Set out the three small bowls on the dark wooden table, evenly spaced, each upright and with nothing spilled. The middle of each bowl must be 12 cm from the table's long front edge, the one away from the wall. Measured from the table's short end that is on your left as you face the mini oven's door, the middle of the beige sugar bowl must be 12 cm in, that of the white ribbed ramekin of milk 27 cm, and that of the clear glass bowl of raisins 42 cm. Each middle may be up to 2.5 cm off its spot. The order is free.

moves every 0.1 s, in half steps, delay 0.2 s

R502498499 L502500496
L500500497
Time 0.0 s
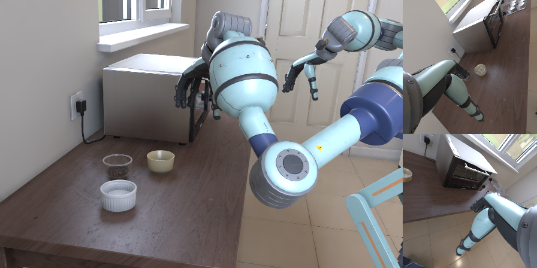C519 R579565549500600500442500581096t515488623i521606624m504606625r487607622e656519582 L503561475499600500559500420096t515512623i521394624m504394625r487393622e539567396

L498502497
L489510499500498500500
L476522498500494500500
L459538496501492502500
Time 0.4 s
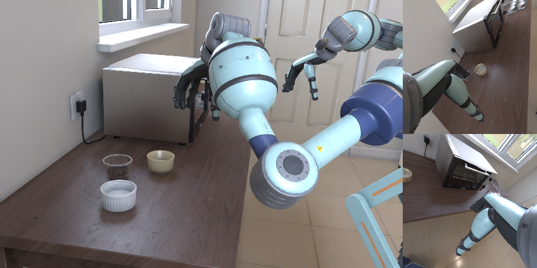C519 R579565549500600500442500581096t515488623i521606624m504606625r487607622e656519582 L502562475500600500559500420096t515512623i521394624m504394625r487393622e539567396

L445552497501490502500
L438558497501488502500
L432562497501488502500
L430564498501488502500
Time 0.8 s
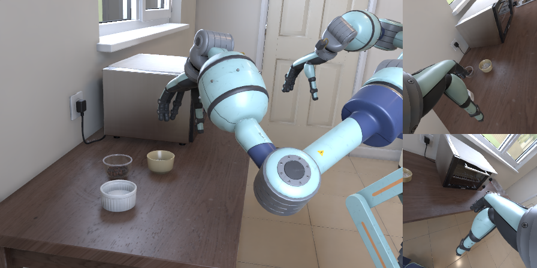C519 R579565549500600500442500581096t515488623i521606624m504606625r487607622e656519582 L491571475499600500565501424096t515512623i521394624m504394625r487393622e541570396

L430566498501486502500
L430564498502486503500
L429564499502486503500
L430564498501486502500
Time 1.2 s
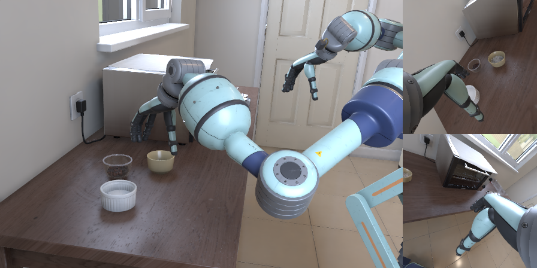C519 R579565549500600500442500581096t515488623i521606624m504606625r487607622e656519582 L475586475499600501572501431096t515512623i521394624m504394625r487393622e541572397

L435560497501488502500
L445550497502490503500
L458538497502492503500
L475524497501494502500
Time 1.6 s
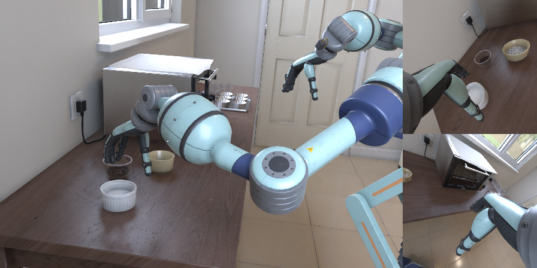C519 R579565549500600500442500581096t515488623i521606624m504606625r487607622e656519582 L459600474498600501579502438096t515512623i521394624m504394625r487393622e538572401

L488512497
hold
hold
L505500496
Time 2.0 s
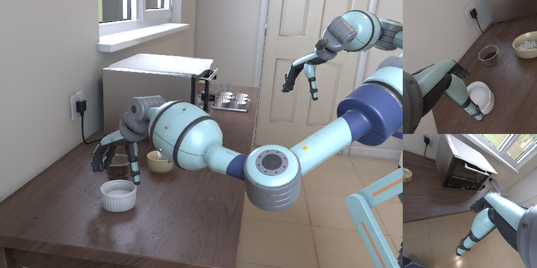C519 R579565549500600500442500581096t515488623i521606624m504606625r487607622e656519582 L453605474497600502581503441096t515512623i521394624m504394625r487393622e537572404

hold
hold
L505498494
L507498492
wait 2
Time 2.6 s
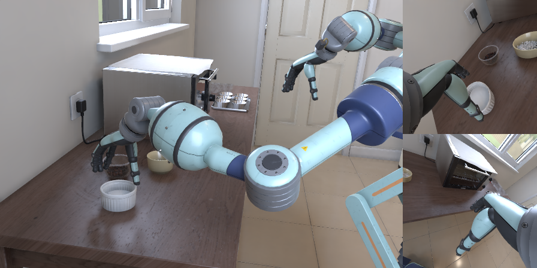C519 R579565549500600500442500581096t515488623i521606624m504606625r487607622e656519582 L453605474497600502581503441096t515512623i521394624m504394625r487393622e537572404

L505500496
L504510495
L503520490
L503530490
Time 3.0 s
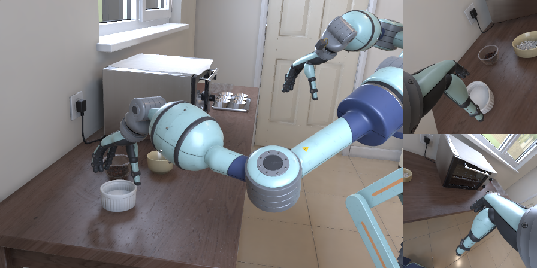C519 R579565549500600500442500581096t515488623i521606624m504606625r487607622e656519582 L454605474497600502581503441096t515512623i521394624m504394625r487393622e537572404

L501534492
L504534495
L505530496
L504524495
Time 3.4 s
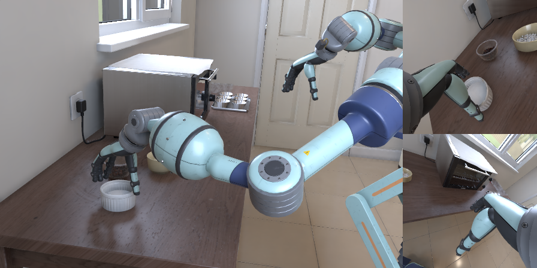C519 R579565549500600500442500581096t515488623i521606624m504606625r487607622e656519582 L453612473497600502581503441096t515512623i521394624m504394625r487393622e538575404

L504514495
L505506496
hold
hold
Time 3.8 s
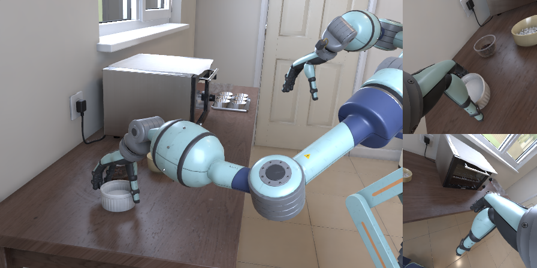C519 R579565549500600500442500581096t515488623i521606624m504606625r487607622e656519582 L454616473497600502581503441096t515512623i521394624m504394625r487393622e539577404

hold
Lt500497501i500504501m500503500r500504500
Lt500496501i500505501m500505500r500505500
Lt500495501m500505500r500505500
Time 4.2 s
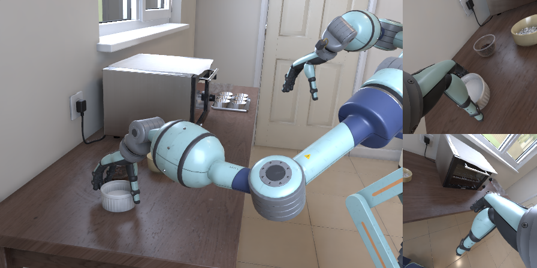C519 R579565549500600500442500581096t515488623i521606624m504606625r487607622e656519582 L454617473497600502581503441096t515512623i521394624m504394625r487393622e539577404

Lt500496501m500505500r500505500
Lt500494500m500505500r500505500
Lm500505500r500505500
Lt500496500m500505500r500505500
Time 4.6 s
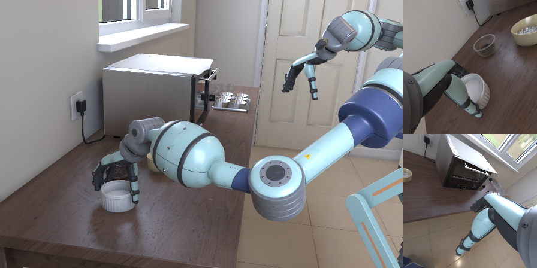C519 R579565549500600500442500581096t515488623i521606624m504606625r487607622e656519582 L454617473497600502581503441092t515506625i521399625m504400625r488400622e539577404

Lm500505500r500505500
Lt500496501i500504501m500501500r500503500
Lt500488501i500507501m500502500
Lt500481501i500510502m500504500
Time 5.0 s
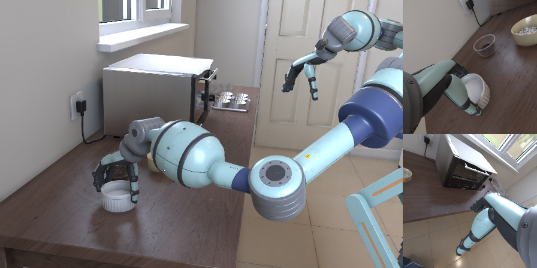C519 R579565549500600500442500581096t515488623i521606624m504606625r487607622e656519582 L454617473497600502581503441086t516503624i521399625m504404625r488407622e539577404

Lt500481501i500509502m500505500
Li499509501m500507500r500501500
hold
hold
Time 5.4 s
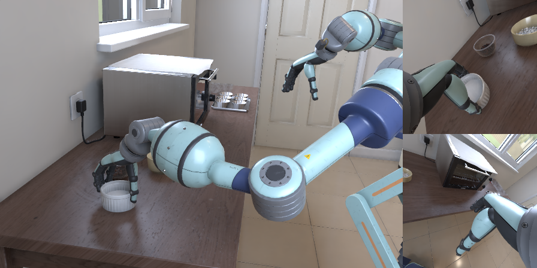C519 R579565549500600500442500581096t515488623i521606624m504606625r487607622e656519582 L454617473497600502581503441082t515500625i521401626m504404625r488407622e539577404

L503494498
L505488496
L508476497
L513466497
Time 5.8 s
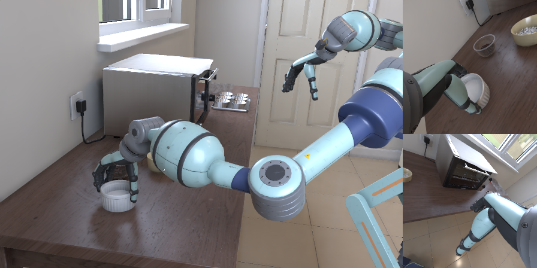C519 R579565549500600500442500581096t515488623i521606624m504606625r487607622e656519582 L454616473497600502581503441082t515500625i521403625m504404625r488408622e539577404

L527462502
L542468506
L559482508
L575492513
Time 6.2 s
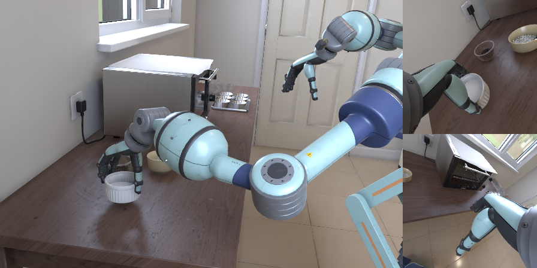C519 R579565549500600500442500581096t515488623i521606624m504606625r487607622e656519582 L459609474497600502581503441082t515500625i521403625m504404625r488408622e540575401

L586498517
L592498518
L595496518
L595496518
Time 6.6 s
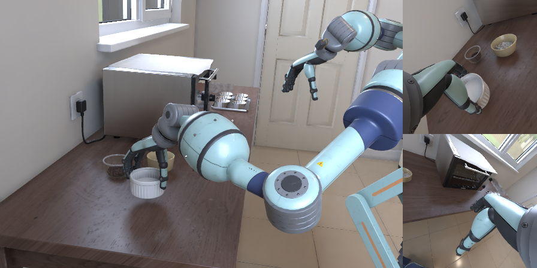C519 R579565549500600500442500581096t515488623i521606624m504606625r487607622e656519582 L474609478497600502581504441082t515500625i521403625m504404625r488408622e545579397

L592498518
L586502517500500500500
L571510514
L554514509
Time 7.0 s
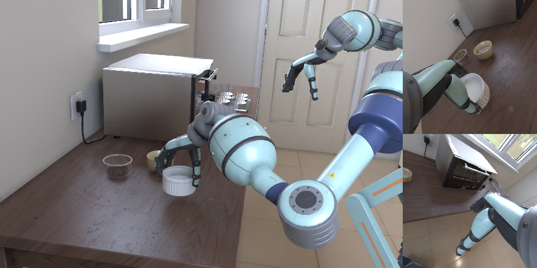C519 R579565549500600500442500581096t515488623i521606624m504606625r487607622e656519582 L494609483497600502581504441082t515500625i521403625m504404625r488408622e551584394

L539522505
L522524503
L513524500
L506518498
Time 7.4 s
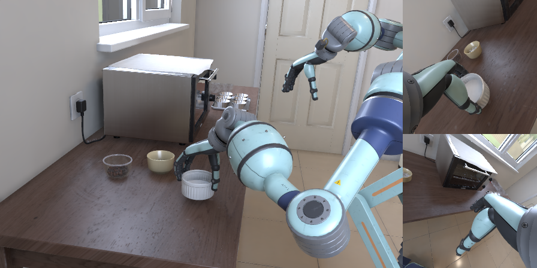C519 R579565549500600500442500581096t515488623i521606624m504606625r487607622e656519582 L504613485497600502581504441082t515500625i521403625m504404625r488408622e556587393

L502510496
L502504496
hold
hold
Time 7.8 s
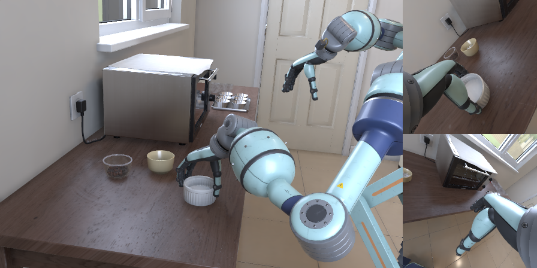C519 R579565549500600500442500581096t515488623i521606624m504606625r487607622e656519582 L505617486497600502581504441082t515500625i521403625m504404625r488408622e558589393

L502502499t500491500i500504501m501504500
Lt501500500i500501500m500501500
L502500496t500501500i500499500m500499500r500499500
Lm500499500
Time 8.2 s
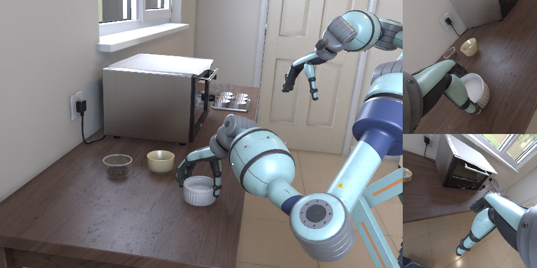C519 R579565549500600500442500581096t515488623i521606624m504606625r487607622e656519582 L505617486497600502581504441082t515500625i521402625m504404625r488408622e558589393

Lt500500501i500499500m500499500r500498500
Lt500501500i500499500m500498500r500498500
Lt500505500i500499501m500495500r500494500
Lt500510498i500494499m500492500r500492500
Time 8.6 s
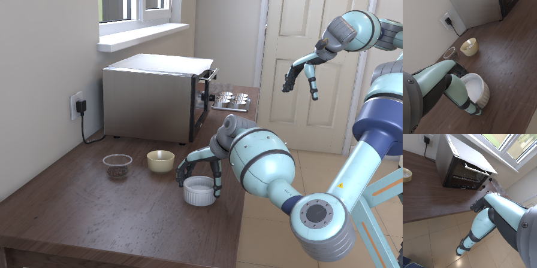C519 R579565549500600500442500581096t515488623i521606624m504606625r487607622e656519582 L505617486497600502581504441086t515502625i521400625m504402625r488406622e558589393

Li500495498r500489500
Lr500492500
Li500497499
hold
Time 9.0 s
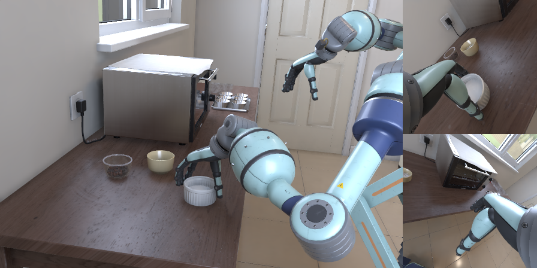C519 R579565549500600500442500581096t515488623i521606624m504606625r487607622e656519582 L505617486497600502581504441096t515511623i521395625m504394625r487396622e558589393

hold
L502496499i499500500
L502492499i500502501
L500482497
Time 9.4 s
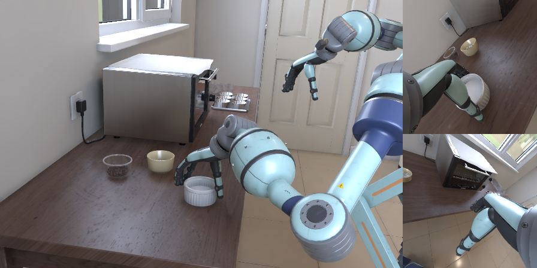C519 R579565549500600500442500581096t515488623i521606624m504606625r487607622e656519582 L505617486497600502581504441096t515512623i521392623m504394625r487393622e558589393

L500464497e469484516
L497448500e459476519
L483446508500498500500
L465458517502496499500
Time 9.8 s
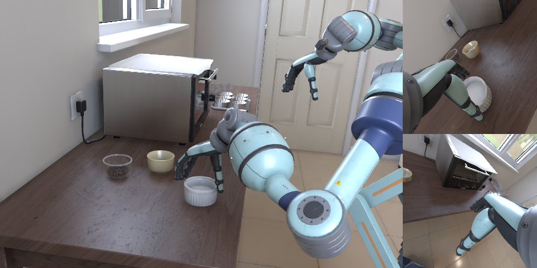C519 R579565549500600500442500581096t515488623i521606624m504606625r487607622e656519582 L505612486497600502581504441096t515513623i521394624m504394625r487393622e556588393

L443476528502494499500
L427490536500492500500
L419496542500492500500
L414498546501492502500
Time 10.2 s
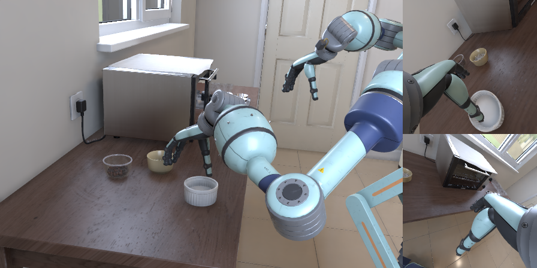C519 R579565549500600500442500581096t515488623i521606624m504606625r487607622e656519582 L495604491497600502583503444096t515513623i521394624m504394625r487393622e547583399

L411498545501492502500
L412498547501492502500
L412498547501492502500
L414500548501492502500
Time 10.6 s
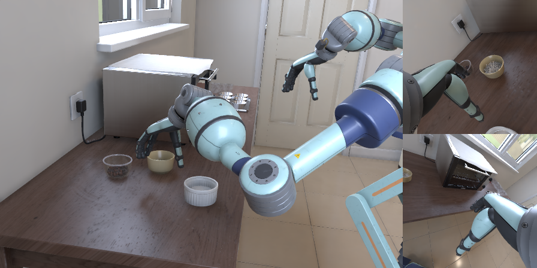C519 R579565549500600500442500581096t515488623i521606624m504606625r487607622e656519582 L475604501498600501586503450096t515513623i521394624m504394625r487393622e537580413

L415500547501492502500
L420500546501494502500
L432500539501494502500
L450500530
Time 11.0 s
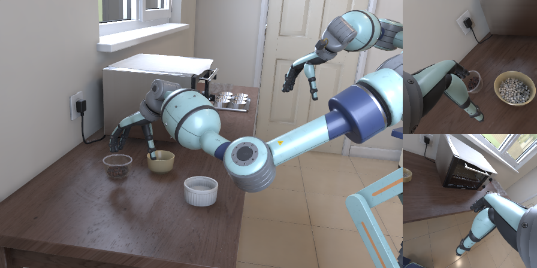C519 R579565549500600500442500581096t515488623i521606624m504606625r487607622e656519582 L453604512498600501590502456096t515513623i521394624m504394625r487393622e530577438

L473500518501498504500
L488498507
hold
hold
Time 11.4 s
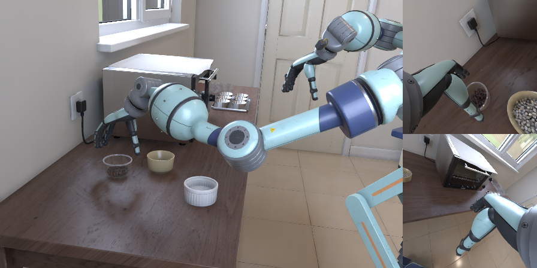C519 R579565549500600500442500581096t515488623i521606624m504606625r487607622e656519582 L445604517497600501591503458096t515513623i521394624m504394625r487393622e528574447

hold
L502510496
L500520493
L501528492
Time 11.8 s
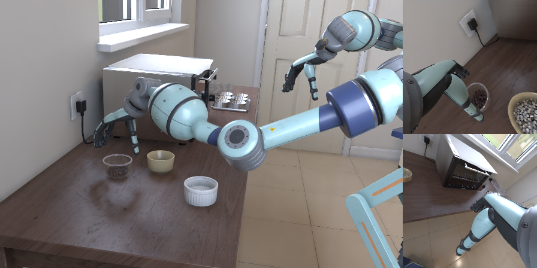C519 R579565549500600500442500581096t515488623i521606624m504606625r487607622e656519582 L444604517496600501590504458096t515513623i521394624m504394625r487393622e528574448

L501532492
L501532494
L502528496
L505522496
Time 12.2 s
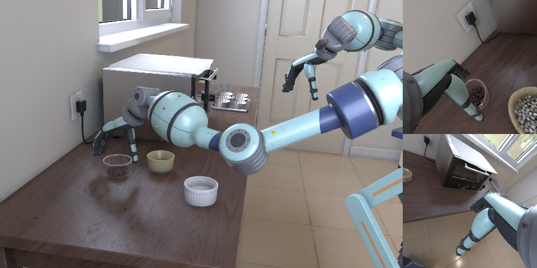C519 R579565549500600500442500581096t515488623i521606624m504606625r487607622e656519582 L444611516496600501590504458096t515513623i521394624m504394625r487393622e529575448

L505514496
L503506498
hold
hold
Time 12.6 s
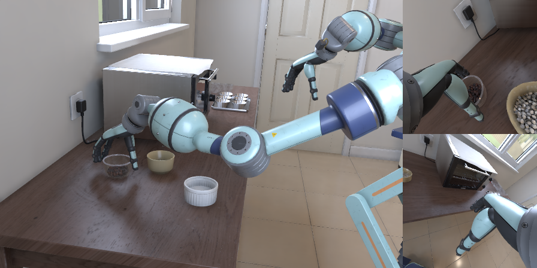C519 R579565549500600500442500581096t515488623i521606624m504606625r487607622e656519582 L444615516496600501590504458096t515513623i521394624m504394625r487393622e530577448

hold
hold
hold
L505496496
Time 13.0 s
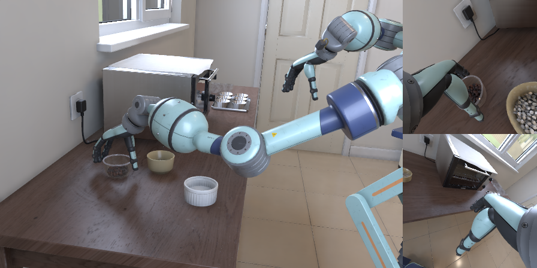C519 R579565549500600500442500581096t515488623i521606624m504606625r487607622e656519582 L444616516496600501590504458096t515513623i521394624m504394625r487393622e530577448

hold
hold
L502498496
hold
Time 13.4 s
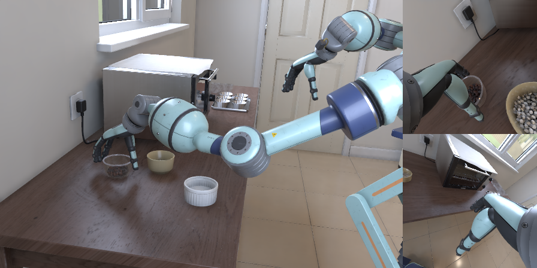C519 R579565549500600500442500581096t515488623i521606624m504606625r487607622e656519582 L444615516496600501590504458096t515513623i521394624m504394625r487393622e530577448

Lt500494501i500501500m500502500r500502500
Lt500490501i500504501m500505500r500505500
Li500506501m500506500
Lt500493500i500508500m500506500r500505500
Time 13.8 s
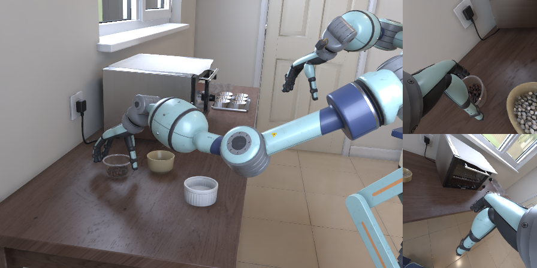C519 R579565549500600500442500581096t515488623i521606624m504606625r487607622e656519582 L444615516496600501590504458096t515509624i521396625m504395625r488395622e530577448

Lt500493500i500506500m500506500r500505500
Lt499493500i500505500m500506500r500505500
Lt499499500i500506500m500505500r500505500
Li500506500m500505500r500505500
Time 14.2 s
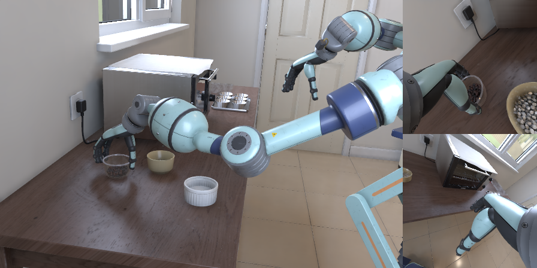C519 R579565549500600500442500581096t515488623i521606624m504606625r487607622e656519582 L444615516496600501590504458080t516499624i521404625m504403625r488402622e530577448

Li500506500m500505500r500505500
Li500499500m500505500r500505500
Li500498500m500505500r500505500
Lt500494501i500503500m500501500r500506500
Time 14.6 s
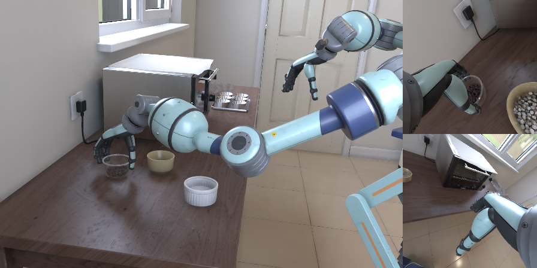C519 R579565549500600500442500581096t515488623i521606624m504606625r487607622e656519582 L444615516496600501590504458075t515500624i521411625m504409625r488408622e530577448

Lt501487501i500509500m500502500r500506500
Lt501480500i500512500m500504500
Lt501480500m500506500
Li499511500
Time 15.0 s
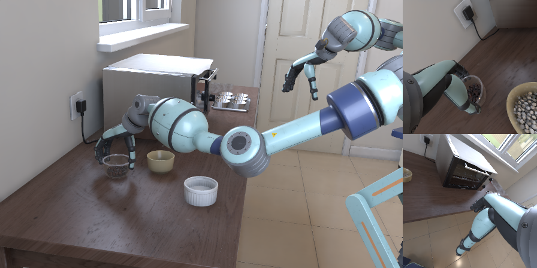C519 R579565549500600500442500581096t515488623i521606624m504606625r487607622e656519582 L444615516496600501590504458073t515498624i521411625m504409625r488414622e530577448

hold
Lt500482499
hold
hold
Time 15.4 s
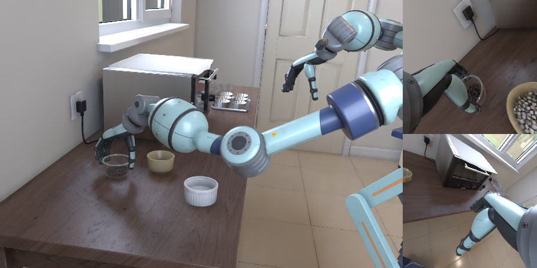C519 R579565549500600500442500581096t515488623i521606624m504606625r487607622e656519582 L444615516496600501590504458071t516497624i521411625m503410625r487414622e530577448

L503488498
L505474496
L510446497t499482500m501506499
L519422498
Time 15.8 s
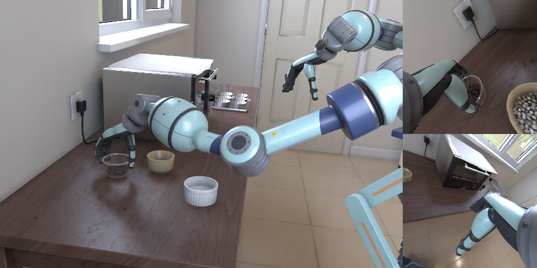C519 R579565549500600500442500581096t515488623i521606624m504606625r487607622e656519582 L444614516496600501590504458071t516497624i521411625m503410625r487414622e530577448

L537420499
L557436502
L576464504
L589486505
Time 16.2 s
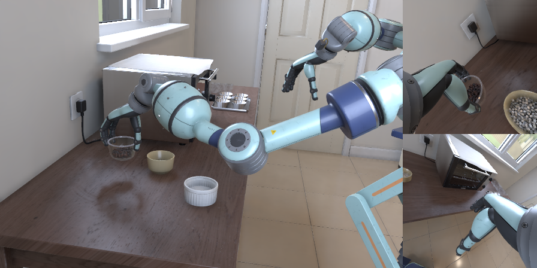C519 R579565549500600500442500581096t515488623i521606624m504606625r487607622e656519582 L450599517496600502590504458071t515497624i521412625m504410625r487414622e528574445

L595496506
L595498506
L600498506
L599500507
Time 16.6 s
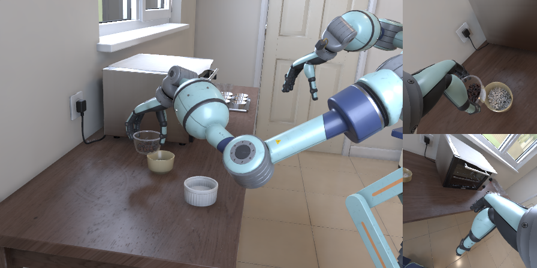C519 R579565549500600500442500581096t515488623i521606624m504606625r487607622e656519582 L469596519496600502590505458071t515497624i521412625m504410625r487414622e531579439

L599500507
L598500506e512518516
L596504507
L589510508
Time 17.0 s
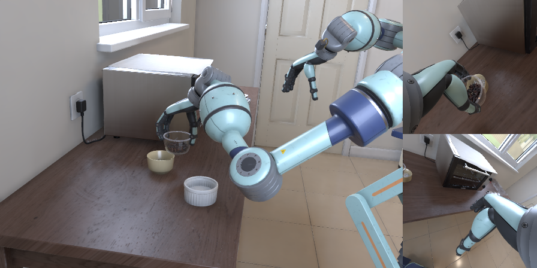C519 R579565549500600500442500581096t515488623i521606624m504606625r487607622e656519582 L490596521496600502590505458071t515497624i521412625m504410625r487414622e535585436

L572520505
L555532503499500498500
L534540502
L516546498
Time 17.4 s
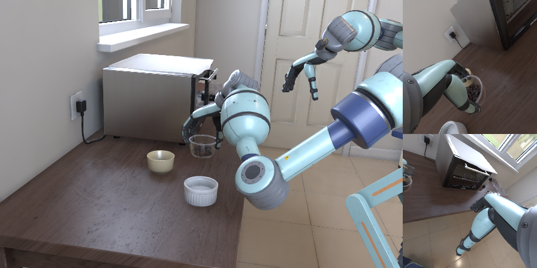C519 R579565549500600500442500581096t515488623i521606624m504606625r487607622e656519582 L507600523496600502590504458071t515497624i521412625m504410625r487414622e538590436

L506546498
L503544498
L500534497
L500522497
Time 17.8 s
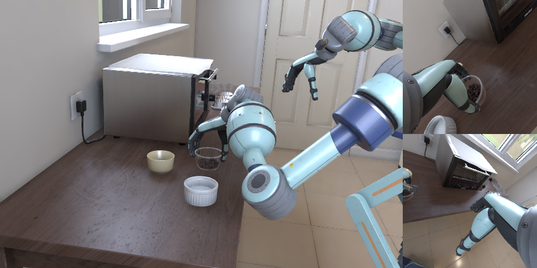C519 R579565549500600500442500581096t515488623i521606624m504606625r487607622e656519582 L511610524497600501590504458071t515497624i521412625m504410625r487414622e542594434

L502512499
L502504499
L502500496
L502498496
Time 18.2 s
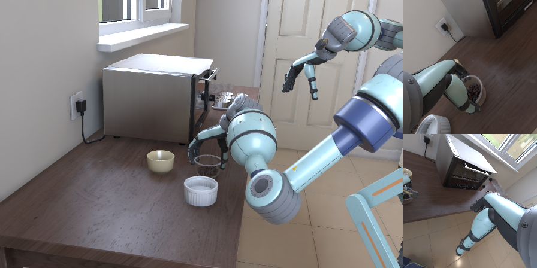C519 R579565549500600500442500581096t515488623i521606624m504606625r487607622e656519582 L510616524497600501590504457071t515497624i521412625m504410625r487414622e544596433

L500498497500498500500
hold
hold
hold
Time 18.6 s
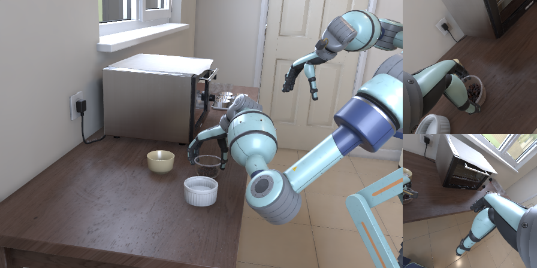C519 R579565549500600500442500581096t515488623i521606624m504606625r487607622e656519582 L510616524497600501591504458071t515497624i521412625m504410625r487414622e544596433

hold
Lt499482500m500506500r501503500
L500500497t500492500i500505500m500503500r500501500
Lt501500500i500499500m501500500r499500500
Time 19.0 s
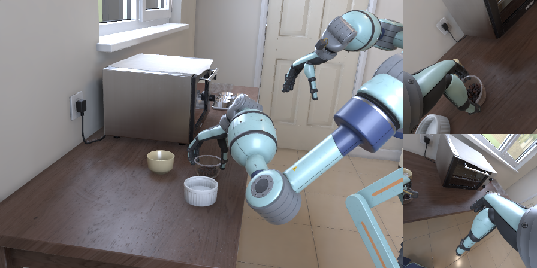C519 R579565549500600500442500581096t515488623i521606624m504606625r487607622e656519582 L510616524497600501591504458071t515497624i521412625m504410625r487414622e544596433

Lt500501500m500499500r500499500
Li500499500
L503498498t499500500i500499500m500499500r500498500
Lt500501500i500498500m500498500r500498500
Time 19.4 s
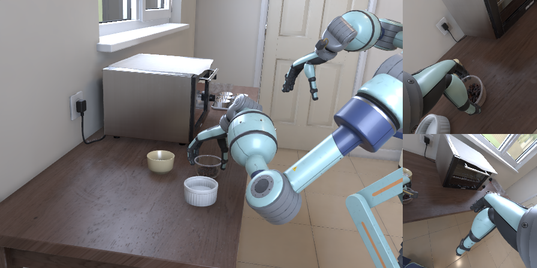C519 R579565549500600500442500581096t515488623i521606624m504606625r487607622e656519582 L510616524497600501591504458075t515499624i521411625m504409625r487413622e544596433

L502498499t500504500i500494500m500495500r500494500
Lt501507500i500491500m500492500r500489500
Lt501508500i500493501m500490500r500489500
Lt500509499i500493500m500490500r500488500
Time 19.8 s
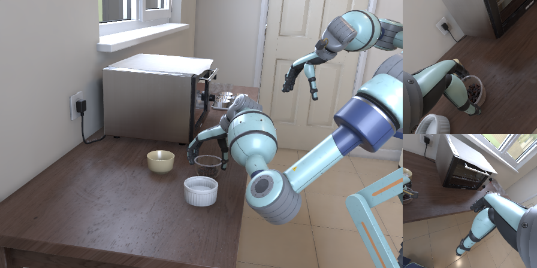C519 R579565549500600500442500581096t515488623i521606624m504606625r487607622e656519582 L511616524497600501591504458081t514502624i521406625m504405625r487408622e544596433

Lt500506499i500495499r500491500
Li500495498
Li500497499
hold
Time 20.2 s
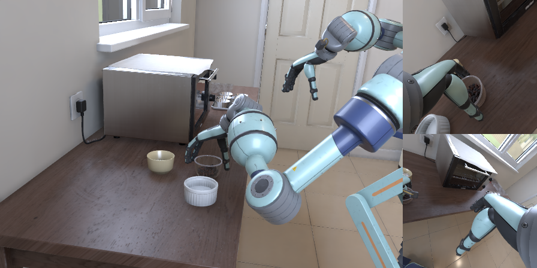C519 R579565549500600500442500581096t515488623i521606624m504606625r487607622e656519582 L511616524497600501591504458096t515512623i521397625m504394625r487394622e544596433

hold
hold
hold
hold
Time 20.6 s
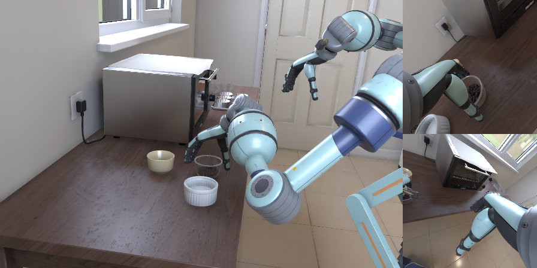C519 R579565549500600500442500581096t515488623i521606624m504606625r487607622e656519582 L511616524497600501591504458096t515512623i521394624m504394625r487393622e544596433

hold
hold
hold
hold
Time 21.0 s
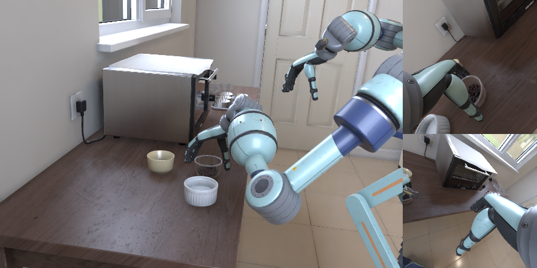C519 R579565549500600500442500581096t515488623i521606624m504606625r487607622e656519582 L511616524497600501591504458096t515512623i521394624m504394625r487393622e544596433

hold
hold
L500492497
L500484497
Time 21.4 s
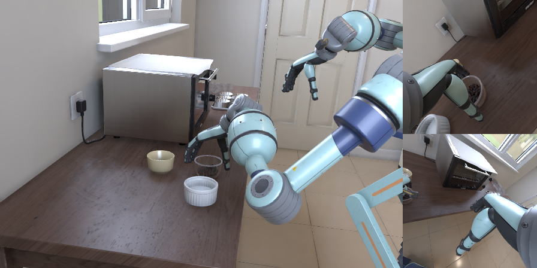C519 R579565549500600500442500581096t515488623i521606624m504606625r487607622e656519582 L511616524497600501591504458096t515512623i521394624m504394625r487393622e544596433

L500466497
L496452498
L484454499
L470460503
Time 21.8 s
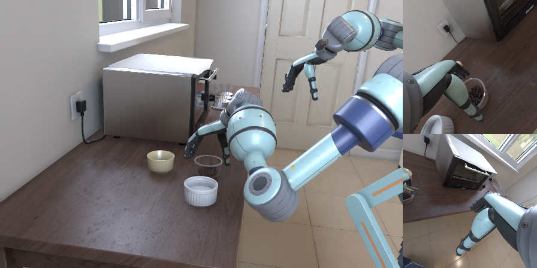C519 R579565549500600500442500581096t515488623i521606624m504606625r487607622e656519582 L510611524497600501591504458096t515512623i521394624m504394625r487393622e543595434

L450476508500498500500e479478531
L434490510500496500500
L426498509500496500500
L422498510501496502500
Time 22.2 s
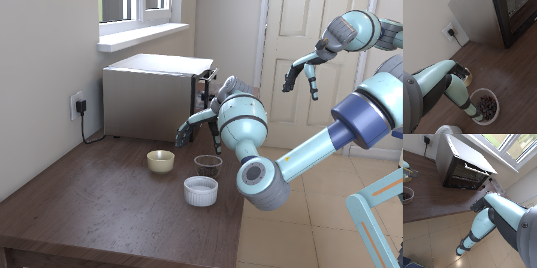C519 R579565549500600500442500581096t515488623i521606624m504606625r487607622e656519582 L499604525497600501591503460096t515512623i521394624m504394625r487393622e538590438

L422498510501496502500
L424500510501496502500
L439500509
L455498507500498500500
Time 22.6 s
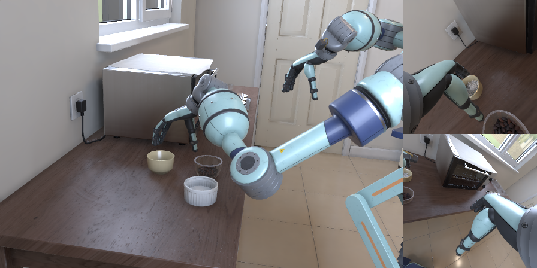C519 R579565549500600500442500581096t515488623i521606624m504606625r487607622e656519582 L484604527497600501592503462096t515512623i521394624m504394625r487393622e536587442

L472498503
L487498500
hold
hold
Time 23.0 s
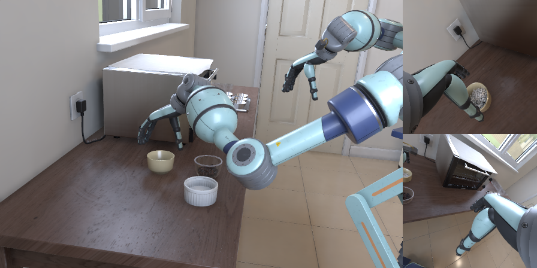C519 R579565549500600500442500581096t515488623i521606624m504606625r487607622e656519582 L474604529497600500593503463096t515512623i521394624m504394625r487393622e534584447

hold
hold
hold
hold
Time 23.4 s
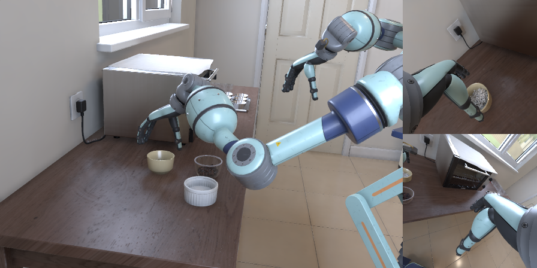C519 R579565549500600500442500581096t515488623i521606624m504606625r487607622e656519582 L474604529497600501593503463096t515512623i521394624m504394625r487393622e534584447

hold
hold
hold
hold
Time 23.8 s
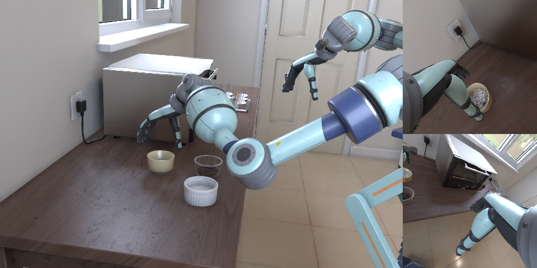C519 R579565549500600500442500581096t515488623i521606624m504606625r487607622e656519582 L474604529497600501593503463096t515512623i521394624m504394625r487393622e534584447

hold
hold
hold
hold
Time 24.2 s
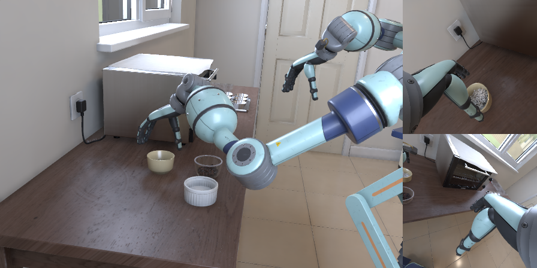C519 R579565549500600500442500581096t515488623i521606624m504606625r487607622e656519582 L474604529497600501593503463096t515512623i521394624m504394625r487393622e534584447

hold
hold
hold
hold
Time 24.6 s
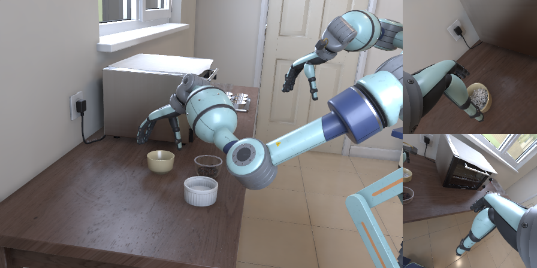C519 R579565549500600500442500581096t515488623i521606624m504606625r487607622e656519582 L474604529497600501593503463096t515512623i521394624m504394625r487393622e534584447

hold
hold
hold
hold
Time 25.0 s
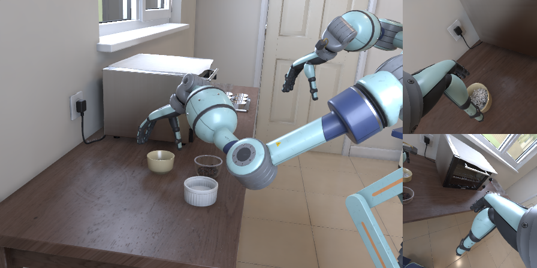C519 R579565549500600500442500581096t515488623i521606624m504606625r487607622e656519582 L474604529497600501593503463096t515512623i521394624m504394625r487393622e534584447

hold
hold
hold
hold
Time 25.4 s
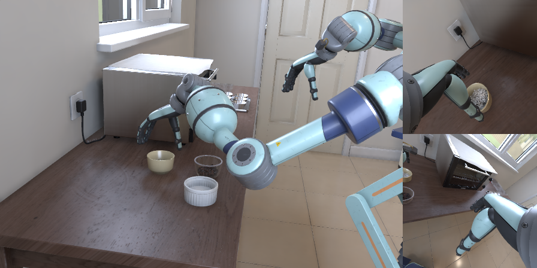C519 R579565549500600500442500581096t515488623i521606624m504606625r487607622e656519582 L474604529497600501593503463096t515512623i521394624m504394625r487393622e534584447

hold
hold
hold
L501508494
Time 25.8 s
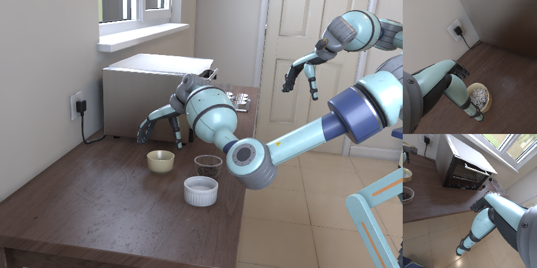C519 R579565549500600500442500581096t515488623i521606624m504606625r487607622e656519582 L474604529497600501593503463096t515512623i521394624m504394625r487393622e534584447

L501520492
L503530490
L503534490
L502534493
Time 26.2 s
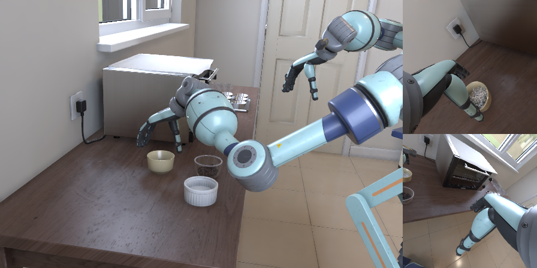C519 R579565549500600500442500581096t515488623i521606624m504606625r487607622e656519582 L474607528497600501593503463096t515512623i521394624m504394625r487393622e534584446

L502530496
L503524498
L503514498
L502506496
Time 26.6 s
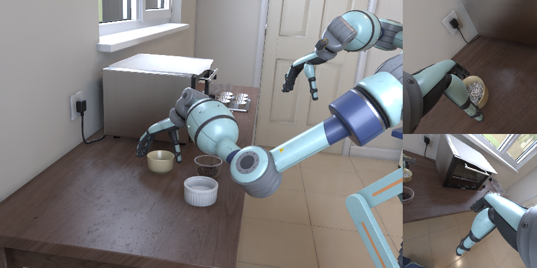C519 R579565549500600500442500581096t515488623i521606624m504606625r487607622e656519582 L474614527497600501593503463096t515512623i521394624m504394625r487393622e536587444

hold
hold
hold
hold
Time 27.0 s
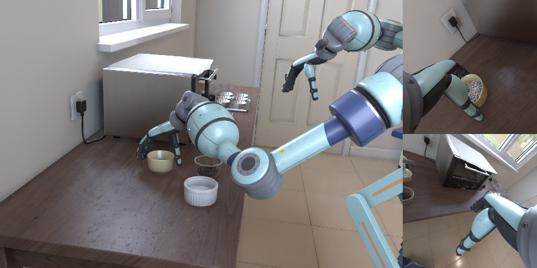C519 R579565549500600500442500581096t515488623i521606624m504606625r487607622e656519582 L474616527497600501593503463096t515512623i521394624m504394625r487393622e537588444

hold
hold
hold
hold
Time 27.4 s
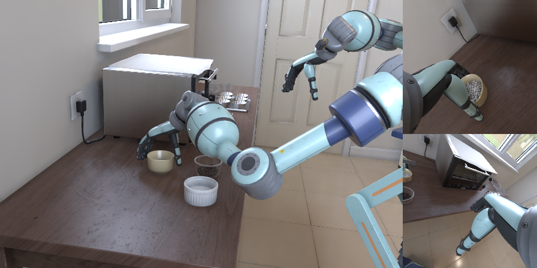C519 R579565549500600500442500581096t515488623i521606624m504606625r487607622e656519582 L474616527497600501593503463096t515512623i521394624m504394625r487393622e537588444

hold
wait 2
Lt500494501i500505501m500501500r500501500
Lt500490501i500508501m500505500r500505500
Lt500491501i500508501
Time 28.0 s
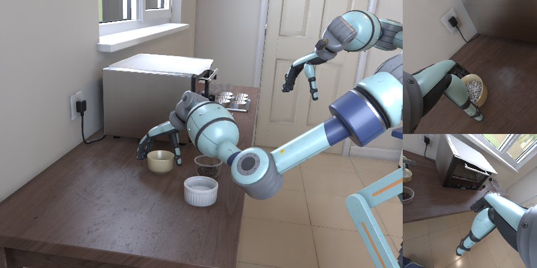C519 R579565549500600500442500581096t515488623i521606624m504606625r487607622e656519582 L474616527497600501593503463096t515512623i521395624m504394625r487393622e537588444

Lt500493500i500506500m500505500r500504500
Lt500493500i500505500m500505500r500504500
Lt500494500i500505500m500505500r500504500
Li500505500m500505500r500504500
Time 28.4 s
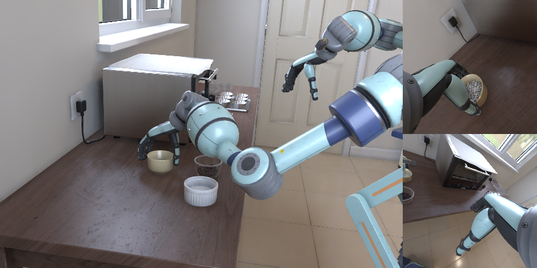C519 R579565549500600500442500581096t515488623i521606624m504606625r487607622e656519582 L474616527497600501593503463084t515501624i521405625m504400625r487398622e537588444

Lt500499500i499500500m500505500r500504500
Lm500505500r500504500
Lm500505500r500504500
Lm500501500r500504500
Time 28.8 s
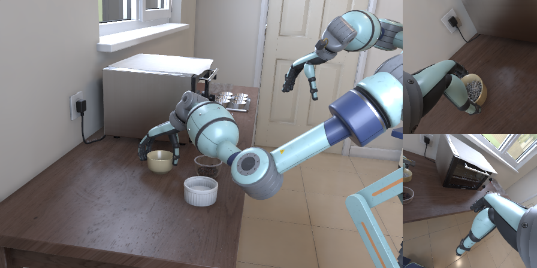C519 R579565549500600500442500581096t515488623i521606624m504606625r487607622e656519582 L474616527497600501593503463077t515499624i521407625m504406625r487404622e537588444

Lt500491501i500504501m500501500r500507500
Lt500484501i500508501m500503500
Lt500479500i500511501m500505500
Lm500506500
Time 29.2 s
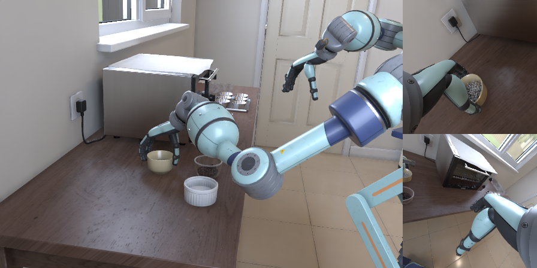C519 R579565549500600500442500581096t515488623i521606624m504606625r487607622e656519582 L474616527497600501593503463075t515497624i521407626m504407625r487410622e537588444

hold
hold
L503494498
L502488496r500503500
L498476491
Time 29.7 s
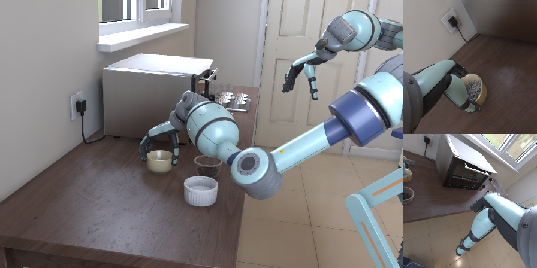C519 R579565549500600500442500581096t515488623i521606624m504606625r487607622e656519582 L474616527497600501593503463074t515496625i521407626m504407625r487412622e537588444

L497464480
L494462459
L491470436
L490482417e493486442
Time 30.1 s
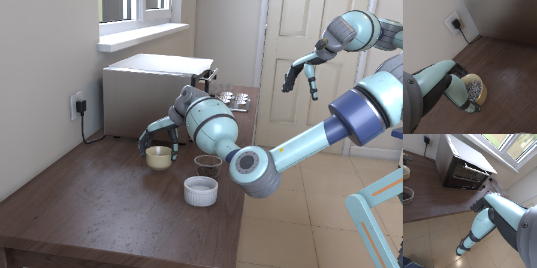C519 R579565549500600500442500581096t515488623i521606624m504606625r487607622e656519582 L474611525497600501593503463074t515496625i521407626m504407625r487413622e536587443

L492492403
L497496397502498499500
L504498396
L512500397
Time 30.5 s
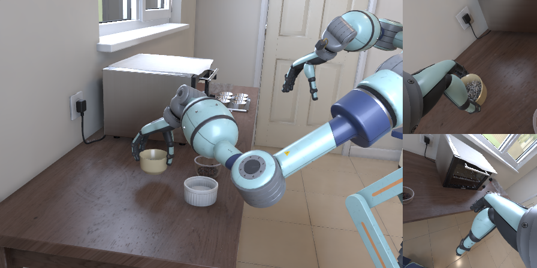C519 R579565549500600500442500581096t515488623i521606624m504606625r487607622e656519582 L472608506497600501593504463074t515496625i521407626m504407625r487413622e535583427

L520500401
L527498404
L534498403
L542500407t502482499i499511500
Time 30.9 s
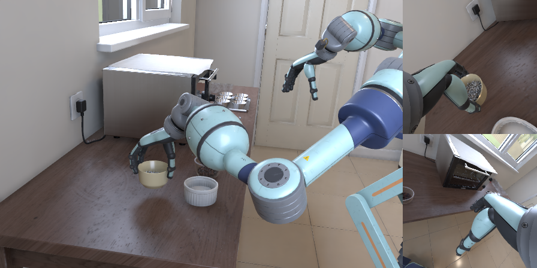C519 R579565549500600500442500581096t515488623i521606624m504606625r487607622e656519582 L475608485497600502593504464074t515496625i521407626m504407625r487413622e540579405

L549502412
L556502415
L562504417
L561508428
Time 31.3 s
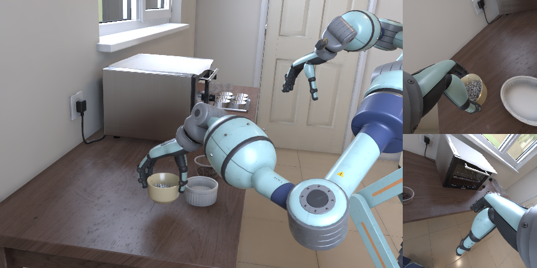C519 R579565549500600500442500581096t515488623i521606624m504606625r487607622e656519582 L484608466496600502593504464074t516496624i520408625m504407625r487413622e553581389

L557516439
L543524457t499481500m501506500r501501500
L528528474
L515526486
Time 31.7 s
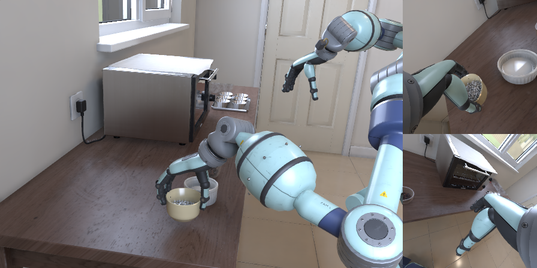C519 R579565549500600500442500581096t515488623i521606624m504606625r487607622e656519582 L497610451497600502593504464073t516496624i520408625m503408625r487413622e573587380

L506520495500500500500
L503510498
L502504499
hold
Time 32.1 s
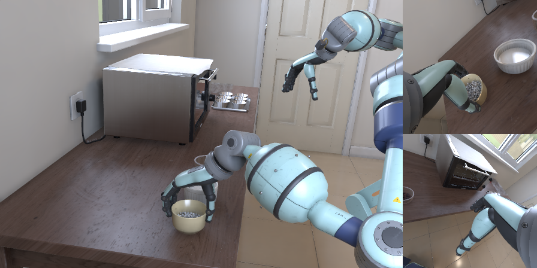C519 R579565549500600500442500581096t515488623i521606624m504606625r487607622e656519582 L499616449497600501593504464074t515496625i521408625m504407625r488413622e579589378

hold
hold
hold
hold
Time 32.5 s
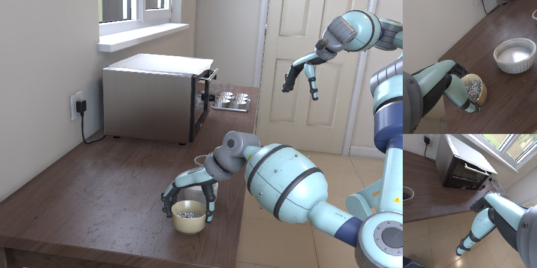C519 R579565549500600500442500581096t515488623i521606624m504606625r487607622e656519582 L499616449497600501593504464073t515496625i521408625m504407625r488413622e579589378

L503502498t500491500i500505501m500503500r500501500
Lt500501500i500501500m500501500r500501500
Li500499500m500499500r500499500
L502500496
Lt500500501i500499500m500499500r500498500
Lt500501500i500499500m500498500r500498500
Lt500505500i500495500m500495500r500494500
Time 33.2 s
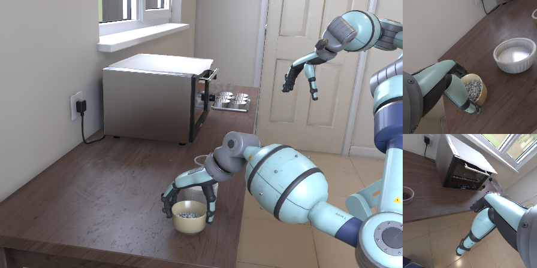C519 R579565549500600500442500581096t515488623i521606624m504606625r487607622e656519582 L499616449497600501593503464078t516498625i521406625m504406625r488411622e580589378

Lt500509500i500495501m500492500r500489500
Lt500511499i500491499m500490500r500486500
Lt500509498i500493499r500491500
Lr500493500
hold
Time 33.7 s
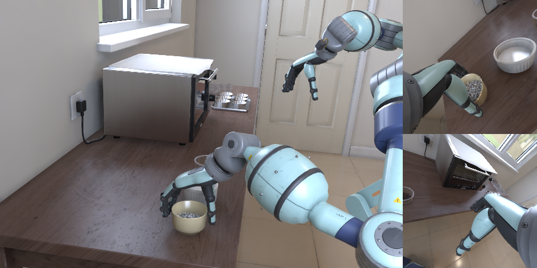C519 R579565549500600500442500581096t515488623i521606624m504606625r487607622e656519582 L499616449497600501593503464094t515507624i521399626m504398626r488400622e580589378

L502498499
L502494499
L502486499
L500468497
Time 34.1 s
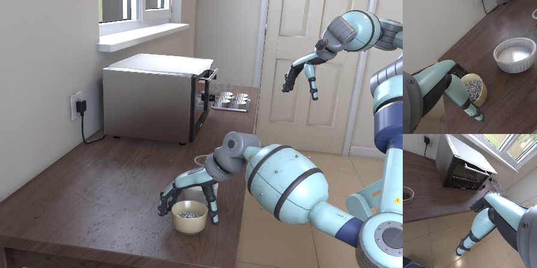C519 R579565549500600500442500581096t515488623i521606624m504606625r487607622e656519582 L499616449497600501593503464096t515512623i521396625m504394625r487393622e580589378

L499448496
L495428494
L489418489e441466505
L482426486
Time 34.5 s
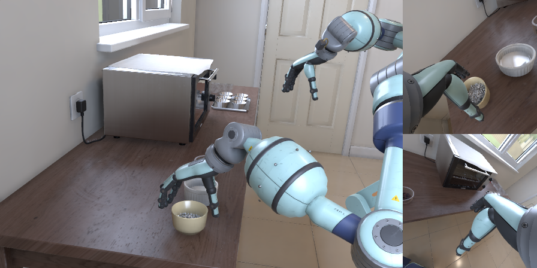C519 R579565549500600500442500581096t515488623i521606624m504606625r487607622e656519582 L499610449497600501593504464096t515512623i521396625m504394625r487393622e577587378

L479440483
R502500496 L485462487
L493480490
L499490496
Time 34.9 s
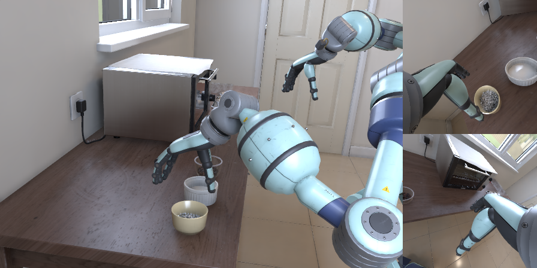C519 R579565549500600500442500581096t515488623i521606624m504606625r487607622e656519582 L495594446497600501593504464096t515512623i521396625m504394625r487393622e570582378

L502496499
hold
hold
hold
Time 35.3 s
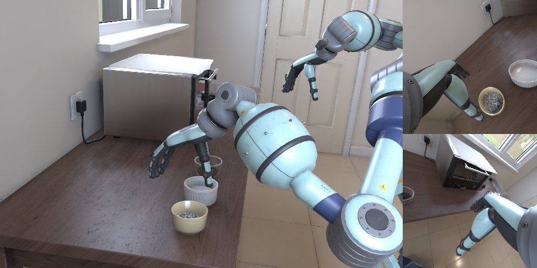C519 R579565549500600500442500581096t515488623i521606624m504606625r487607622e656519582 L494591445497600501593504464096t515512623i521396625m504394625r487393622e568581378

hold
L500500497
hold
L502500499
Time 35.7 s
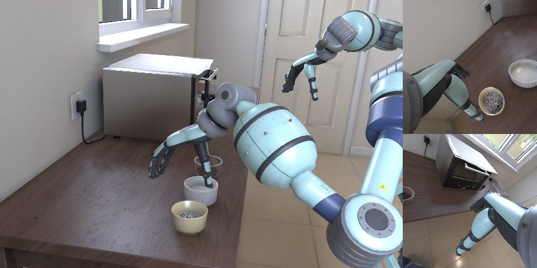C519 R579565549500600500442500581096t515488623i521606624m504606625r487607622e656519582 L494591445497600501593504464096t515512623i521396625m504394625r487393622e568581378

hold
hold
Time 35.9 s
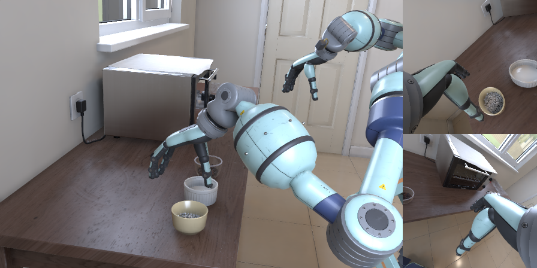C519 R579565549500600500442500581096t515488623i521606624m504606625r487607622e656519582 L494591445497600501593504464096t515512623i521396625m504394625r487393622e568581378

hold
hold
hold
hold
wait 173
done
